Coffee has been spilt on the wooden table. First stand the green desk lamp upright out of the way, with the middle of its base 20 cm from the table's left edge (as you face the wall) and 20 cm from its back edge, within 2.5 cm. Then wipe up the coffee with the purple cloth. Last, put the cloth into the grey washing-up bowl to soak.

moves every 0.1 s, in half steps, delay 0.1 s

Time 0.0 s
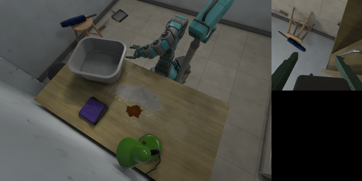C565 R474704431431553549460527413080e563649438

hold
R504500501496500499500
R510500501492502498500
R518498501486504498500
R525496501482506497500
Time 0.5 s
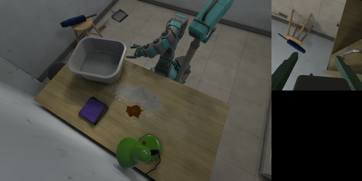C565 R477704431432557546459522412080e564648441

R529494502478508496500
R529494502479510494500
R522494502483508495500
R515496500488504497500
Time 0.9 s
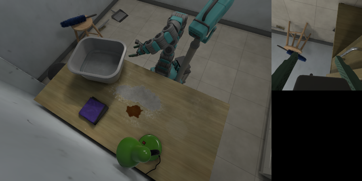C565 R483703431436565541454510412080e565647448

R509498498492502498500
hold
R499500502500502500500
hold
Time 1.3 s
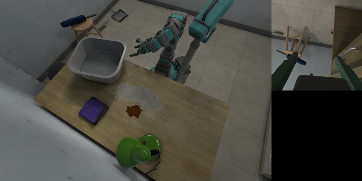C565 R484703431438567540453508412080e566647449

hold
hold
hold
hold
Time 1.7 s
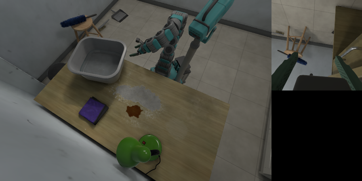C565 R484703431438567540453508412080e566647449

R498500501
hold
hold
hold
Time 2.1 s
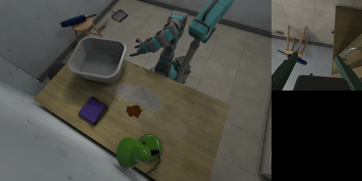C565 R484703431438567540453508412080e566647449

R498494499
R498482499e499484502
R500468500e501468502
R499456502e501458502
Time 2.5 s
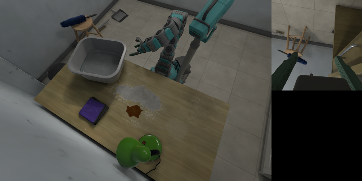C565 R484699431437567540453508412080e566643449

R499450502e501456502
R498452501e499456502
R498458499e500458500
R500460500e502460501
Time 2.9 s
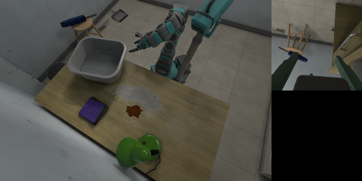C565 R484688431438567540453508412080e565634450

R500462500e502460501
R498460501e502458501
R498462501e500458500
R499474502e502466501
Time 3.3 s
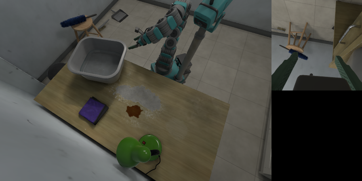C565 R484680431438567540453508412080e566624449

R500490500
hold
hold
R498498501
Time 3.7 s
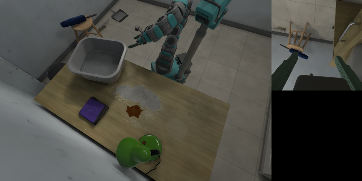C565 R484678431438567540453508412080e566622449

hold
R501500498498500499500
R509504490495502496500
R519508483489508495500
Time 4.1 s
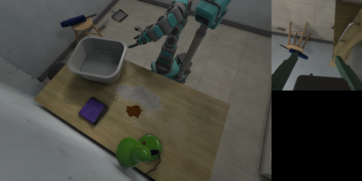C565 R485679430438568539452507412080e566622449

R531512469480512490500
R541516457475516487500
R542516447473518486500
R540514438473518486500
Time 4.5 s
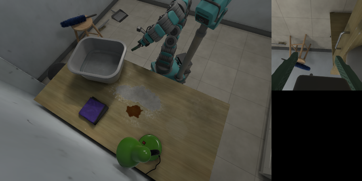C565 R493682421448579533443496418080e565620447

R538508432471518486500
R532506428471520486500
R529502425471520486500
R526498422471520486500
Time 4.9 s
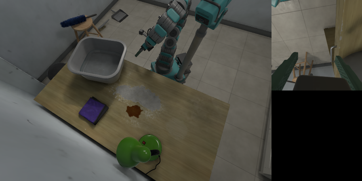C565 R501683405461590521431486429080e562616441

R524496420473522486500
R521494415473522486500
R518488412472522488500
R516486411472522488500
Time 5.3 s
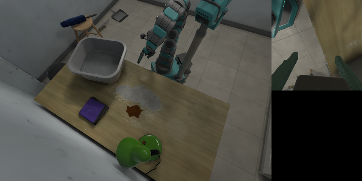C565 R506681387472596508419481445080e558613432

R515484409472522488500
R515480409472522488500
R513478406472522488500
R510476403472522488500
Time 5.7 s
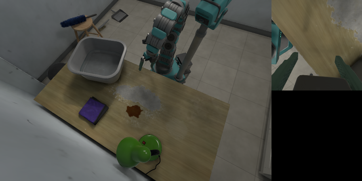C565 R510677366481598492409479464080e554612423

R510476403472524488500
R508474403472524488500
R507470400472524488500
R507470400472524488470
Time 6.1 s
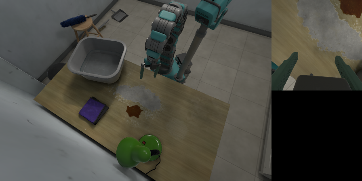C565 R512671344486596477403483485080e550611414

R507468398470524488500
R507466398471524486500
R507466400473524486500
R505464400472524488500
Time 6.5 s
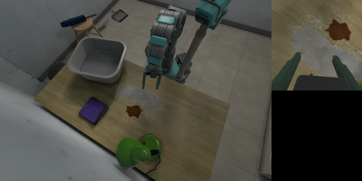C565 R514664322490591461401492506060e547611404

R505462398472524488500
R505464398472524488500
R507462400472524488500
R505462400470524488500
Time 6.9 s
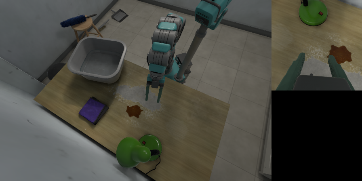C565 R516656300489583446403503524050e545613392

R505464400470524488500
R506460402470522488500
R504460404470522488500
R503464405473522486500
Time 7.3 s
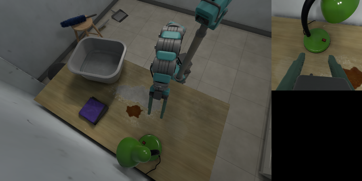C565 R517649278487573433410519538050e544617380

R504462410472522488500
R501468419472518488500
R502474440477514492500
R502480463485510496500
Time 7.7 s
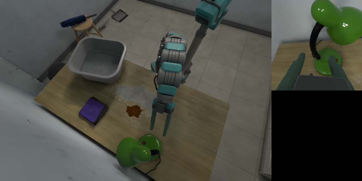C565 R518642261483562423418534546050e544622370

R498490483490504497500
hold
hold
hold
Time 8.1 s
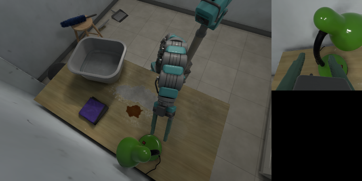C565 R518641258482559421419537546050e544622369

hold
hold
R501496502
hold
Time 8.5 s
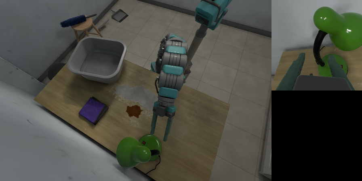C565 R518641258482559421419537546050e544622369

hold
R500500500
R497508489
R494518478
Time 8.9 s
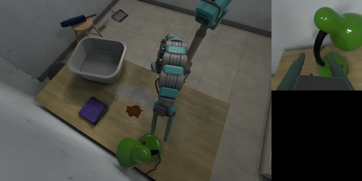C565 R518641257482559421419536546050e544623368

R488532461
R486536453
R488534453
R490528460
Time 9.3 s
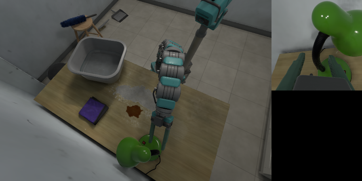C565 R515649248482559422419536546050e540629359

R493524465
R494520469
R494518476
R495514480
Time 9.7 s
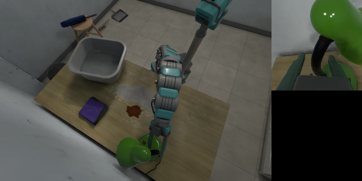C565 R513655240482559422419536546050e537634352

R499506489
R501498498
R501494502500500500460
R501496502500500500460
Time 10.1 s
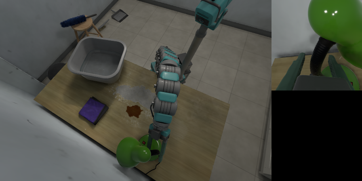C565 R513656239482559421419536546050e536636350

R501498502500500500460
hold
R501498502500500500460
R501498502500500500463
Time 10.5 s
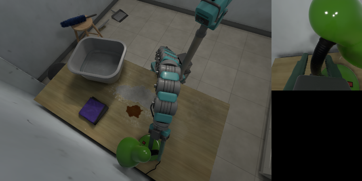C565 R513656239482559421419536546028e536636350

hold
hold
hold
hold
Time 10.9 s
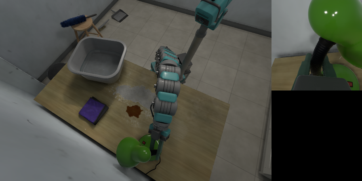C565 R513656239482559422419536546022e536636350

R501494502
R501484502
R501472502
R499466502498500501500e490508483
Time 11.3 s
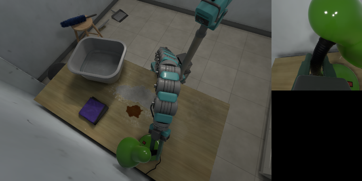C565 R513654239482560422420537547022e535637349

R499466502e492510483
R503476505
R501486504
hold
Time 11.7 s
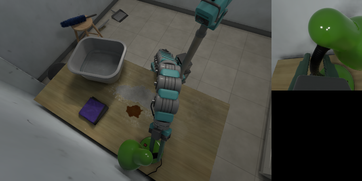C565 R513650239482559421419537546029e534637347

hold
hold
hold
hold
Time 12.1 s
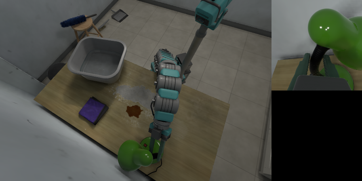C565 R513650239482559421419537546029e534637347

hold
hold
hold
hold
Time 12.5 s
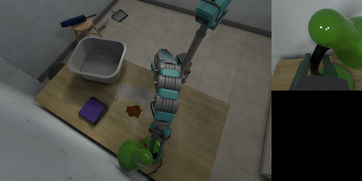C565 R513650239482559421419537546027e534637347

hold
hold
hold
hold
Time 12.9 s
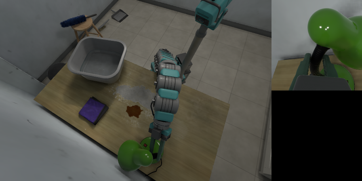C565 R513650239482559421420537546027e534637347

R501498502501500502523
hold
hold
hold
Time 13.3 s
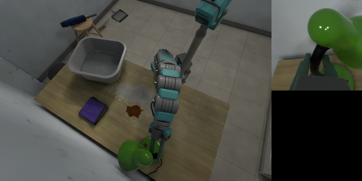C565 R513650239482559421420537547035e534638347

hold
hold
R502504501
R505514495
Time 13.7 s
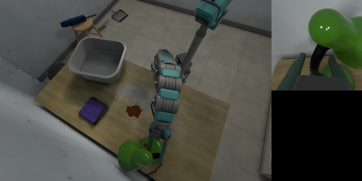C565 R513650238481559422419536547050e534638347

R509522490
R511522489
R510518492
R507510498
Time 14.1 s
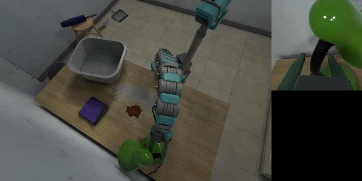C565 R515655236481559422419536547050e536638347

hold
hold
R501498502498498499460
R499498502498500499460
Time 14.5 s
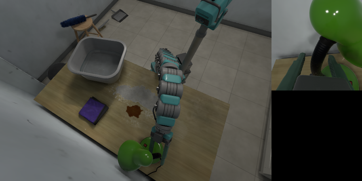C565 R515656236482559421419537546050e536638347

R499496502500500500460
R502498501502500501460
R501498502500500500462
hold
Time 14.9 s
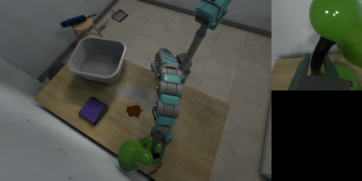C565 R515656236482559422419537546023e536638347

hold
hold
hold
hold
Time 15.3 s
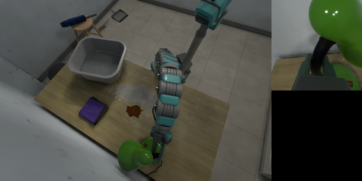C565 R515656236482559421419537546022e536638347

R501492502
R501480502
R504466501
R504462501e485532463
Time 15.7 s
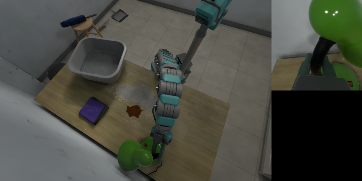C565 R515653236482560422420537547022e534641344

R501468504e491532466
R498476506
hold
hold
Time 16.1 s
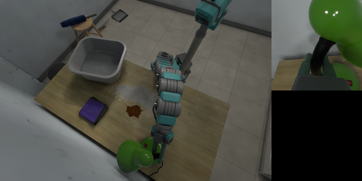C565 R515650235482559422420537546022e533644340

hold
hold
hold
R504494507
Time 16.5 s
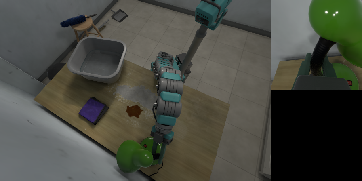C565 R515650235482559421420537546022e533644340

hold
R504496507
hold
hold
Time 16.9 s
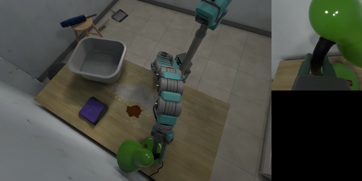C565 R515650236482559421419537546022e532644340

hold
hold
hold
R500494506
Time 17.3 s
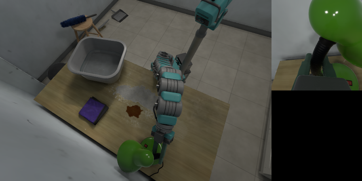C565 R515650236482559421420537546022e532644340

Re509492505
Re516482511
Re520480510
hold
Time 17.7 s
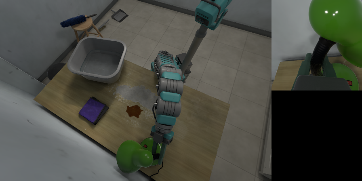C565 R515650235482558421419538546022e535639344

Re513502491
hold
hold
R502496507501500502500
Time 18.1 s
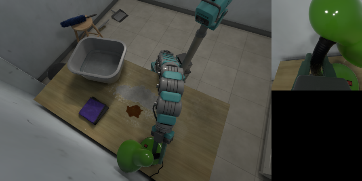C565 R515649236482559421420537546022e537638344

hold
R503496505
hold
hold
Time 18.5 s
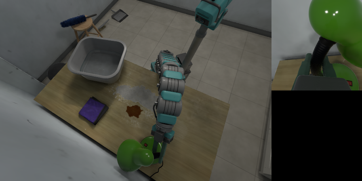C565 R515650236482559421419537546022e537638344

hold
hold
R520496503
R540496507
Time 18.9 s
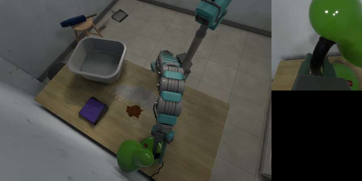C565 R516650236482559421419537546022e538637345

R563490511
R575494508
R581494508
R582496512
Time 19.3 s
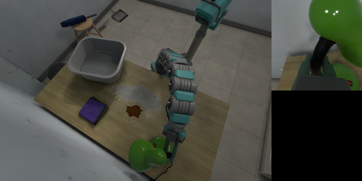C565 R531650237482559421419537546022e548634349

R581494508
R581496508
R570504509
R554512507
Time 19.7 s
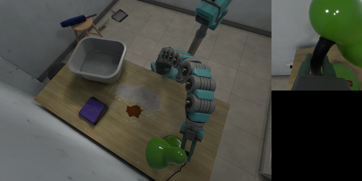C565 R548651238482559421419537546022e559633351

R533520507
R513520506
R503512505
hold
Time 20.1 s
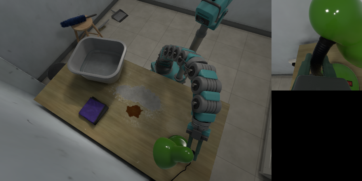C565 R552656238482559421419537546022e563633353

hold
R499494502
hold
hold
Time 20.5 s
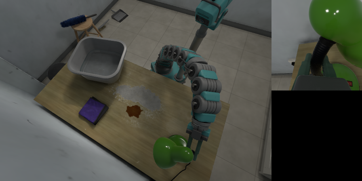C565 R552656238482559421419537546022e563633352

hold
hold
hold
R501494504501500502500
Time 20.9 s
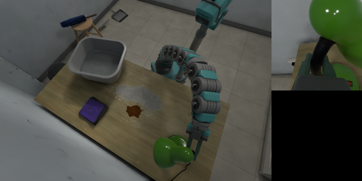C565 R552656238482559421419537546022e563633353

hold
R499494502
hold
hold
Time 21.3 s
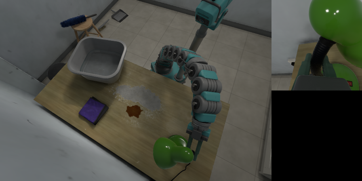C565 R552656238482559422419536546022e563633352

R499498502500500500528
hold
hold
hold
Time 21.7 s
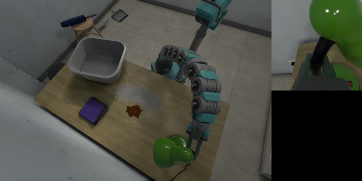C565 R552656238482559421419537546025e563633352

hold
R500502500500500500500
hold
R499500502
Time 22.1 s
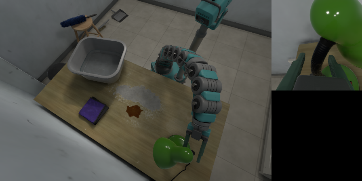C565 R552656238482559421419537546050e563633352

hold
R503490513
R507478529
R510464546
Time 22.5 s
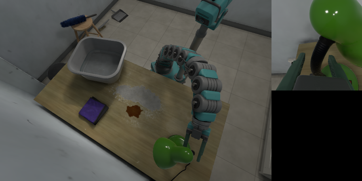C565 R553654241482559421419536546050e564631355

R508454560500500500530
R491456570504500499500
R467462574511500497500
R444472574516500496500
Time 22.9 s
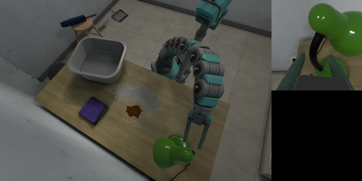C565 R551645255482561423419536547059e564623367

R427486569519500497500
R413494561519500497500
R407500553519502497500
R401508550517504498500
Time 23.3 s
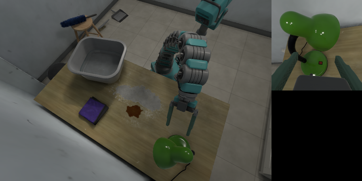C565 R534643269484571432420531552080e552619372

R401512543515504500500
R401514541514504502500
R401518537514504502500
R399522534512506501500
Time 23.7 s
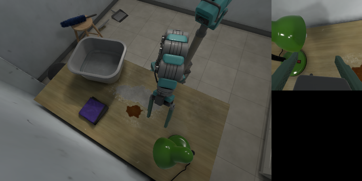C565 R512646278482578440421526556080e540619372

R400522531510506503500
R402522531509506505500
R402524533509506505500
R402524531509506505500
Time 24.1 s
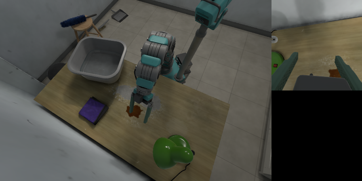C565 R490652284478581446423520561080e528621372

R405526530509506505500
R403530529507506504500
R402530531507506504500
R404528532507506506500
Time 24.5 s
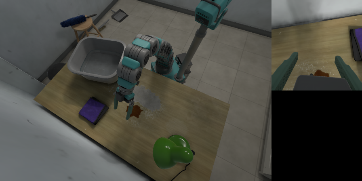C565 R469659290474584452426514565080e516625370

R406530532507506506500
R406532532507506506500
R404532532505506505500
R406530532504506507500
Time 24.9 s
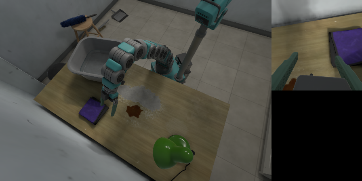C565 R447666297469585458428508569080e505631369

R408532533504506507500
R410534533505506505500
R414534532505506505500e454538485
R432524527505504505500e465534490
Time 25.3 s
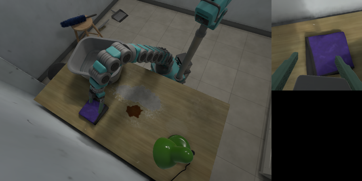C565 R427674304464585462431503572080e494638368

R456514517503504505500e475522493
R476508512e487514494
R493502504
hold
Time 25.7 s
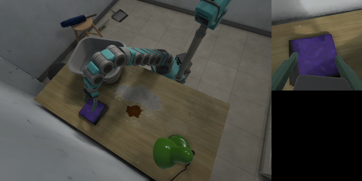C565 R421677306462585464432500573080e490641367

R501496502
hold
hold
R502498501
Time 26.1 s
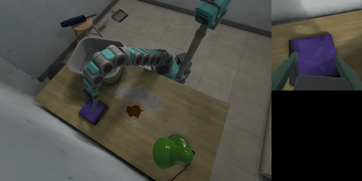C565 R421676306462585464432500573080e490641367

R501498498
hold
hold
hold
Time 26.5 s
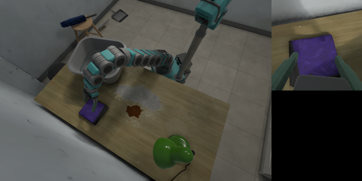C565 R421677306462585464432500573080e490641367

R496516499
R493538496
R493552496
R493554496
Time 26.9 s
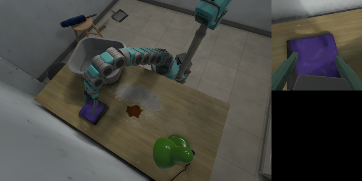C565 R419684304462585464432500573080e490641368

R494550498
R498538499
R499526502
R501522502
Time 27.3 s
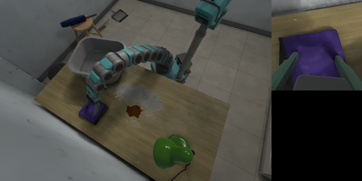C565 R418693304461585464432500573080e490641370

R501510502
hold
hold
R502504501500500500490
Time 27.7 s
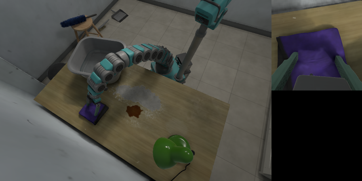C565 R418694304461585464432500573080e490641371

R502504501500500500490
R499504502501500498490
hold
R502504501502500499495
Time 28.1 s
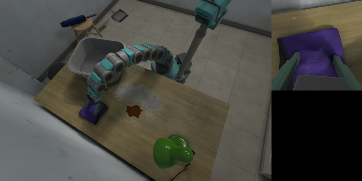C565 R418694304461585464432500573070e490641371

R502504501
R500504500500500500500
hold
R502504501500500500490
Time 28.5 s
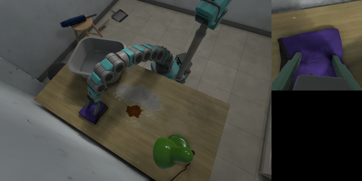C565 R418694304461585464432500573067e490641370

R502504501500500500490
R501504502501500498494
R499504502
hold
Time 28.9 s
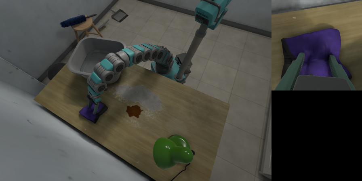C565 R418694304461585464432500573052e490641370

hold
R502504501500500500490
R502504501500500500490
R499504502500500500496
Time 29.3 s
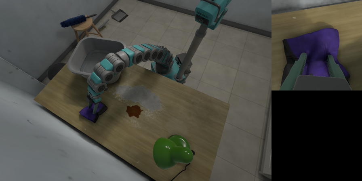C565 R418694304461585464432500573043e490641371

R499504502
R502504501501500498490
R502504501501500498490
R500504500500500500494
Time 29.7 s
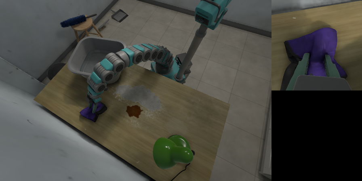C565 R418694304461585464432500573031e490641371

hold
R501504502
R501504502502500499490
R501504502502500499490
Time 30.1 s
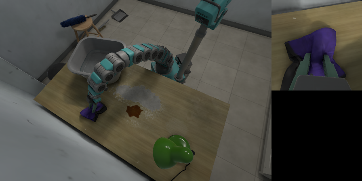C565 R418694304461585464432500573020e490641371

R500504500501500498490
R500502500500500500490
R500504500500500500490
hold
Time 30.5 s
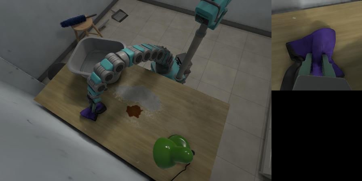C565 R418694304461585464432500573020e490641370

hold
R502504501500500500495
R502504501500500500492
R501504502501500498492
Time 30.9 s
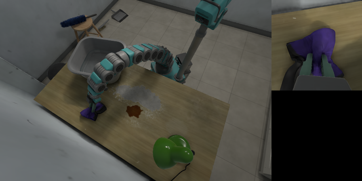C565 R418694304461584464432500573017e491641371

R501500502501500498492
R502486501
R502470501
R510452503
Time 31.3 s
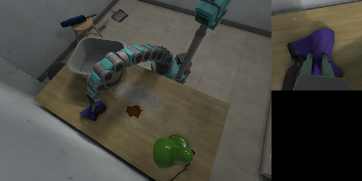C565 R418691304461585464432500573017e490641370

R521442506
R537446508
R551458510
R549470509
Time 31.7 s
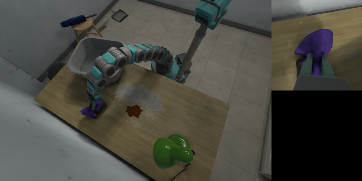C565 R426680305461585464432500573016e496635372

R538482506
R520490503
hold
hold
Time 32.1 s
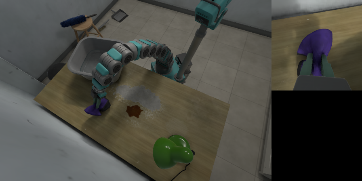C565 R431678306461585464432500573016e499633373

hold
hold
hold
hold
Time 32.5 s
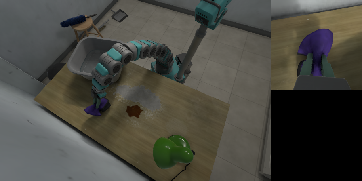C565 R431678305461585464432500573016e499633373

hold
hold
hold
hold
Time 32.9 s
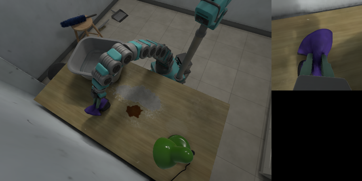C565 R430678305461585464432500573016e499633373

hold
hold
R519498505502496501500
R541498509504490499500
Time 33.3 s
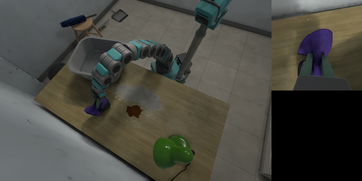C565 R432679306462585464431500572016e500632374

R567496512505482495500
R586498513506478493500
R598496514508474494500
R602500516508472494500
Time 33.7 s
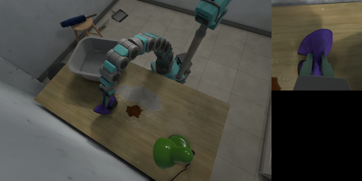C565 R449679308470588463421499561016e509626381

R596508514508474494500
R586524513508478494500
R559542506505484495500
R534554503503490497500
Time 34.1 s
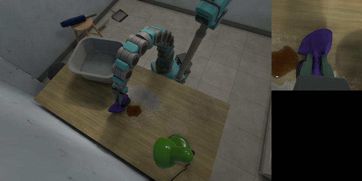C565 R467684310478590463412499548016e517623386

R516556500
R513548497
R522526487
R537512477
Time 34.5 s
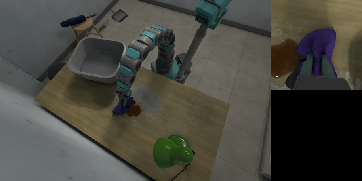C565 R470693309479590463412499547016e519624386

R556512463
R568510457
R577510453
R579510453
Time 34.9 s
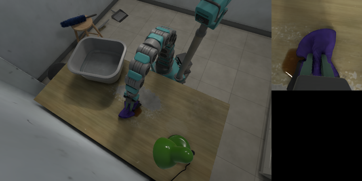C565 R483693301478590463412498547016e528624380

R581510456
R577510461
R567510467
R550510476
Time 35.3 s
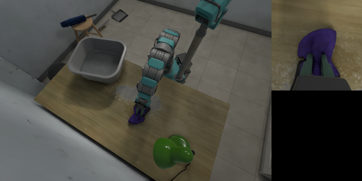C565 R498693293478590463412498547016e538625374

R518510503
R486510529e474496526
R460510549e458494538
R440510560e456496538
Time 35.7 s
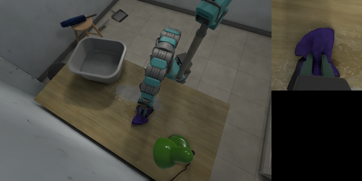C565 R498693296480590461411500546016e536624379

R425510560504500499500e455498535
R419510559
R419510552
R423510545
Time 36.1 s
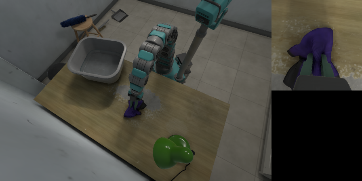C565 R482693308481590462411501546016e525623388

R432510535
R447510527
R482510503
R518510480
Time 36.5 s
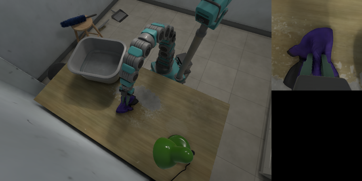C565 R473693312481591462411500546016e520623390

R546510463
R565508454
R576508450
R580508450
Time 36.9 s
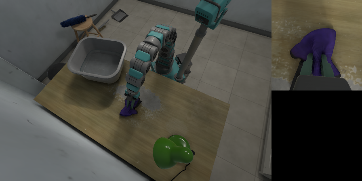C565 R485693304479591463412498547016e528623383

R581506454
R575508461
R565508466
R551504473
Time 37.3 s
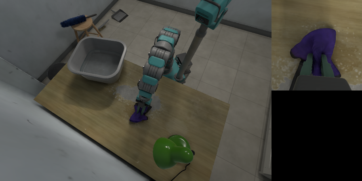C565 R500693295479591463412498547016e539624377

R531488484
R514468494
R502448501
R499438504
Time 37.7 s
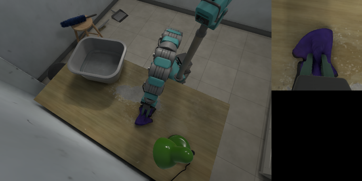C565 R504687293480591463411500546016e540623376

R499446502
R501466502
R500480500
hold
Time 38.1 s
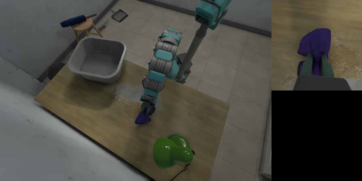C565 R504679293480591463412500547016e540621376

hold
hold
hold
hold
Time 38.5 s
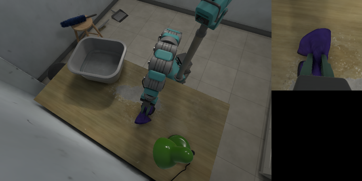C565 R504679293480591463412500547016e540621376

hold
R499500502
hold
hold
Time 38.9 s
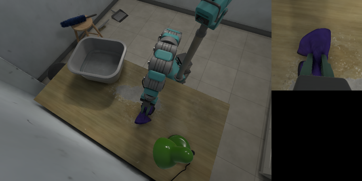C565 R504679293480591463411500547016e539621376

hold
hold
hold
hold
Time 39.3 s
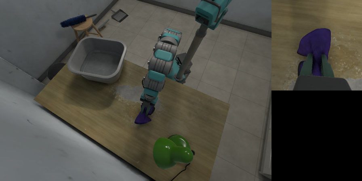C565 R504679293480591463411500547016e539621376

hold
hold
hold
hold
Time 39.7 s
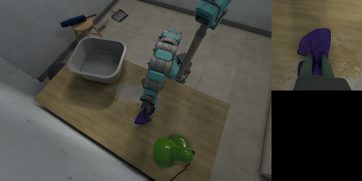C565 R504679293480591463411500547016e539621376

hold
R495480509498502501500
R489458518495504503500
R479434530493508504500
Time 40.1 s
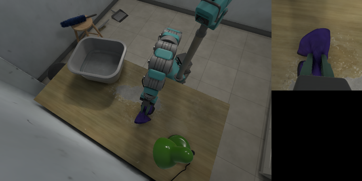C565 R503675295479590462412500548016e540620378

R471416538492512506500
R468404541490514508500
R467402543490516508500
R461408550490518506500
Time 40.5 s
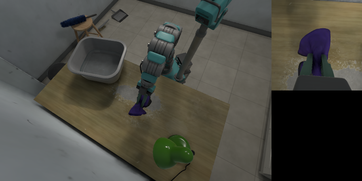C565 R496656303471586458417499556016e540615385

R456412554492518506500
R448430567495520505500
R442444575495520505500
R436468582497520503500
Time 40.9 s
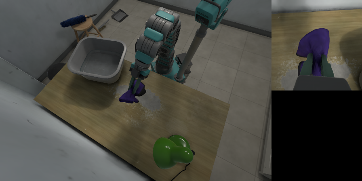C565 R485640317463583458426500567016e538611393

R433482585499520502500
R432494587501520498500
R430500589502520499500
R430500589502520501500
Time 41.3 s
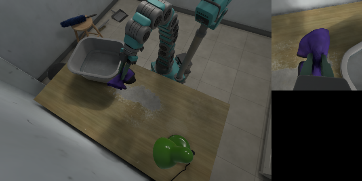C565 R470639336458583463435501576016e533609402

R432496589502520501500
R434496590500520500500
R432498589500520500500
R432496589502520501500
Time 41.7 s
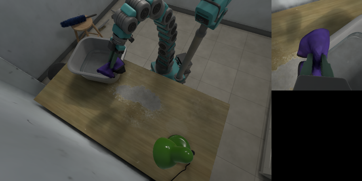C565 R455639355453583470446501584016e528609410

R432498589502520501500
R432500589500520500500
R434504588501518498500
R438520581503518497500
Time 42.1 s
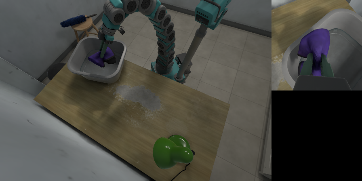C565 R440639374451584476458501591016e520610416

R445540572504516495500
R458562555504512493500
R473578538505508491500
R487584523505506491500e484518520
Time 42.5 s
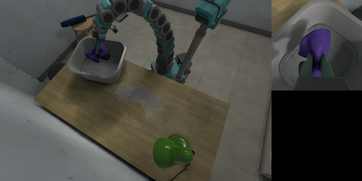C565 R430652386454587483465500594015e514613421

R494584515505502491500
R500580508505500491500
R498576508502502492500
R501566504
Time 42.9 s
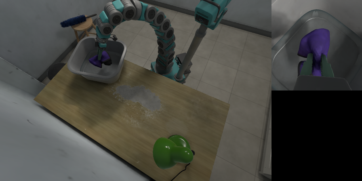C565 R429671387460590486465500594015e510617425

R501554502
R503546503
R501536502
R501520502
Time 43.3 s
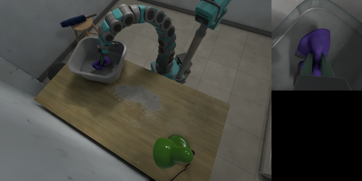C565 R429681388460591485466500594015e510619426

hold
R501496502500502500500
hold
R501498502
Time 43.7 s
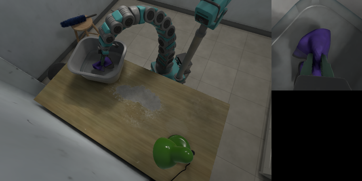C565 R429682388460591486466500594015e510619426

R501498502500502500500
R501498502500502500540
R501498502500502500540
R501498502500502500540
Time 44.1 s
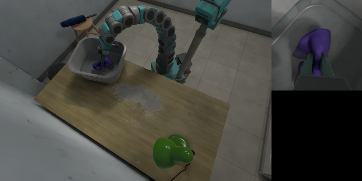C565 R429682388460591486466500594015e510619426

R501498502500500500540
R501498502500500500540
R501498502500502500534
hold
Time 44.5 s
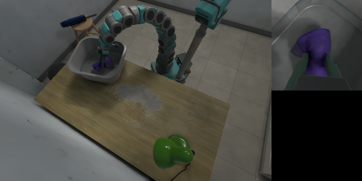C565 R429682388460591486466500594044e510619426

hold
hold
hold
R499488502
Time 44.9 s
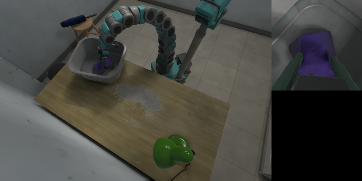C565 R429682388460591486467500594061e510619426

R499468502
R504444501
R506424502499500502500
R511410505499500504500
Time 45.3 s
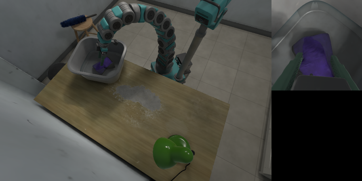C565 R429671388460591486467500594061e511617424

R520404510498500506500
R532404513498500506500
R539408517496500507500
R537424514496500507500
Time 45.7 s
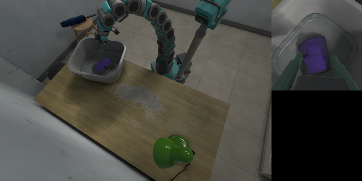C565 R435651390456588484466500594061e517612424

R530444512498500506500
R517468507499500504500
hold
hold
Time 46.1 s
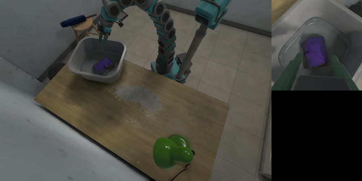C565 R440643391453587483467500594061e521609425

hold
hold
hold
hold
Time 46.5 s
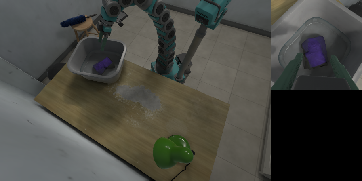C565 R439643391453587483467500594061e521609425

hold
hold
hold
hold
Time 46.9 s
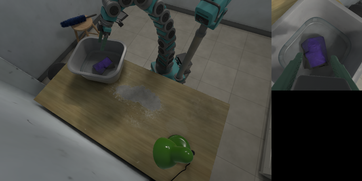C565 R439643391453587483467500594061e521609425

hold
hold
hold
hold
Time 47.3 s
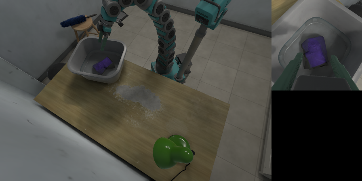C565 R439643391453587483467500594061e521609425

hold
hold
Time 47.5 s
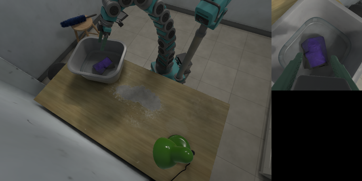C565 R439643391453587483467500594061e521609425

hold
R501498502
done
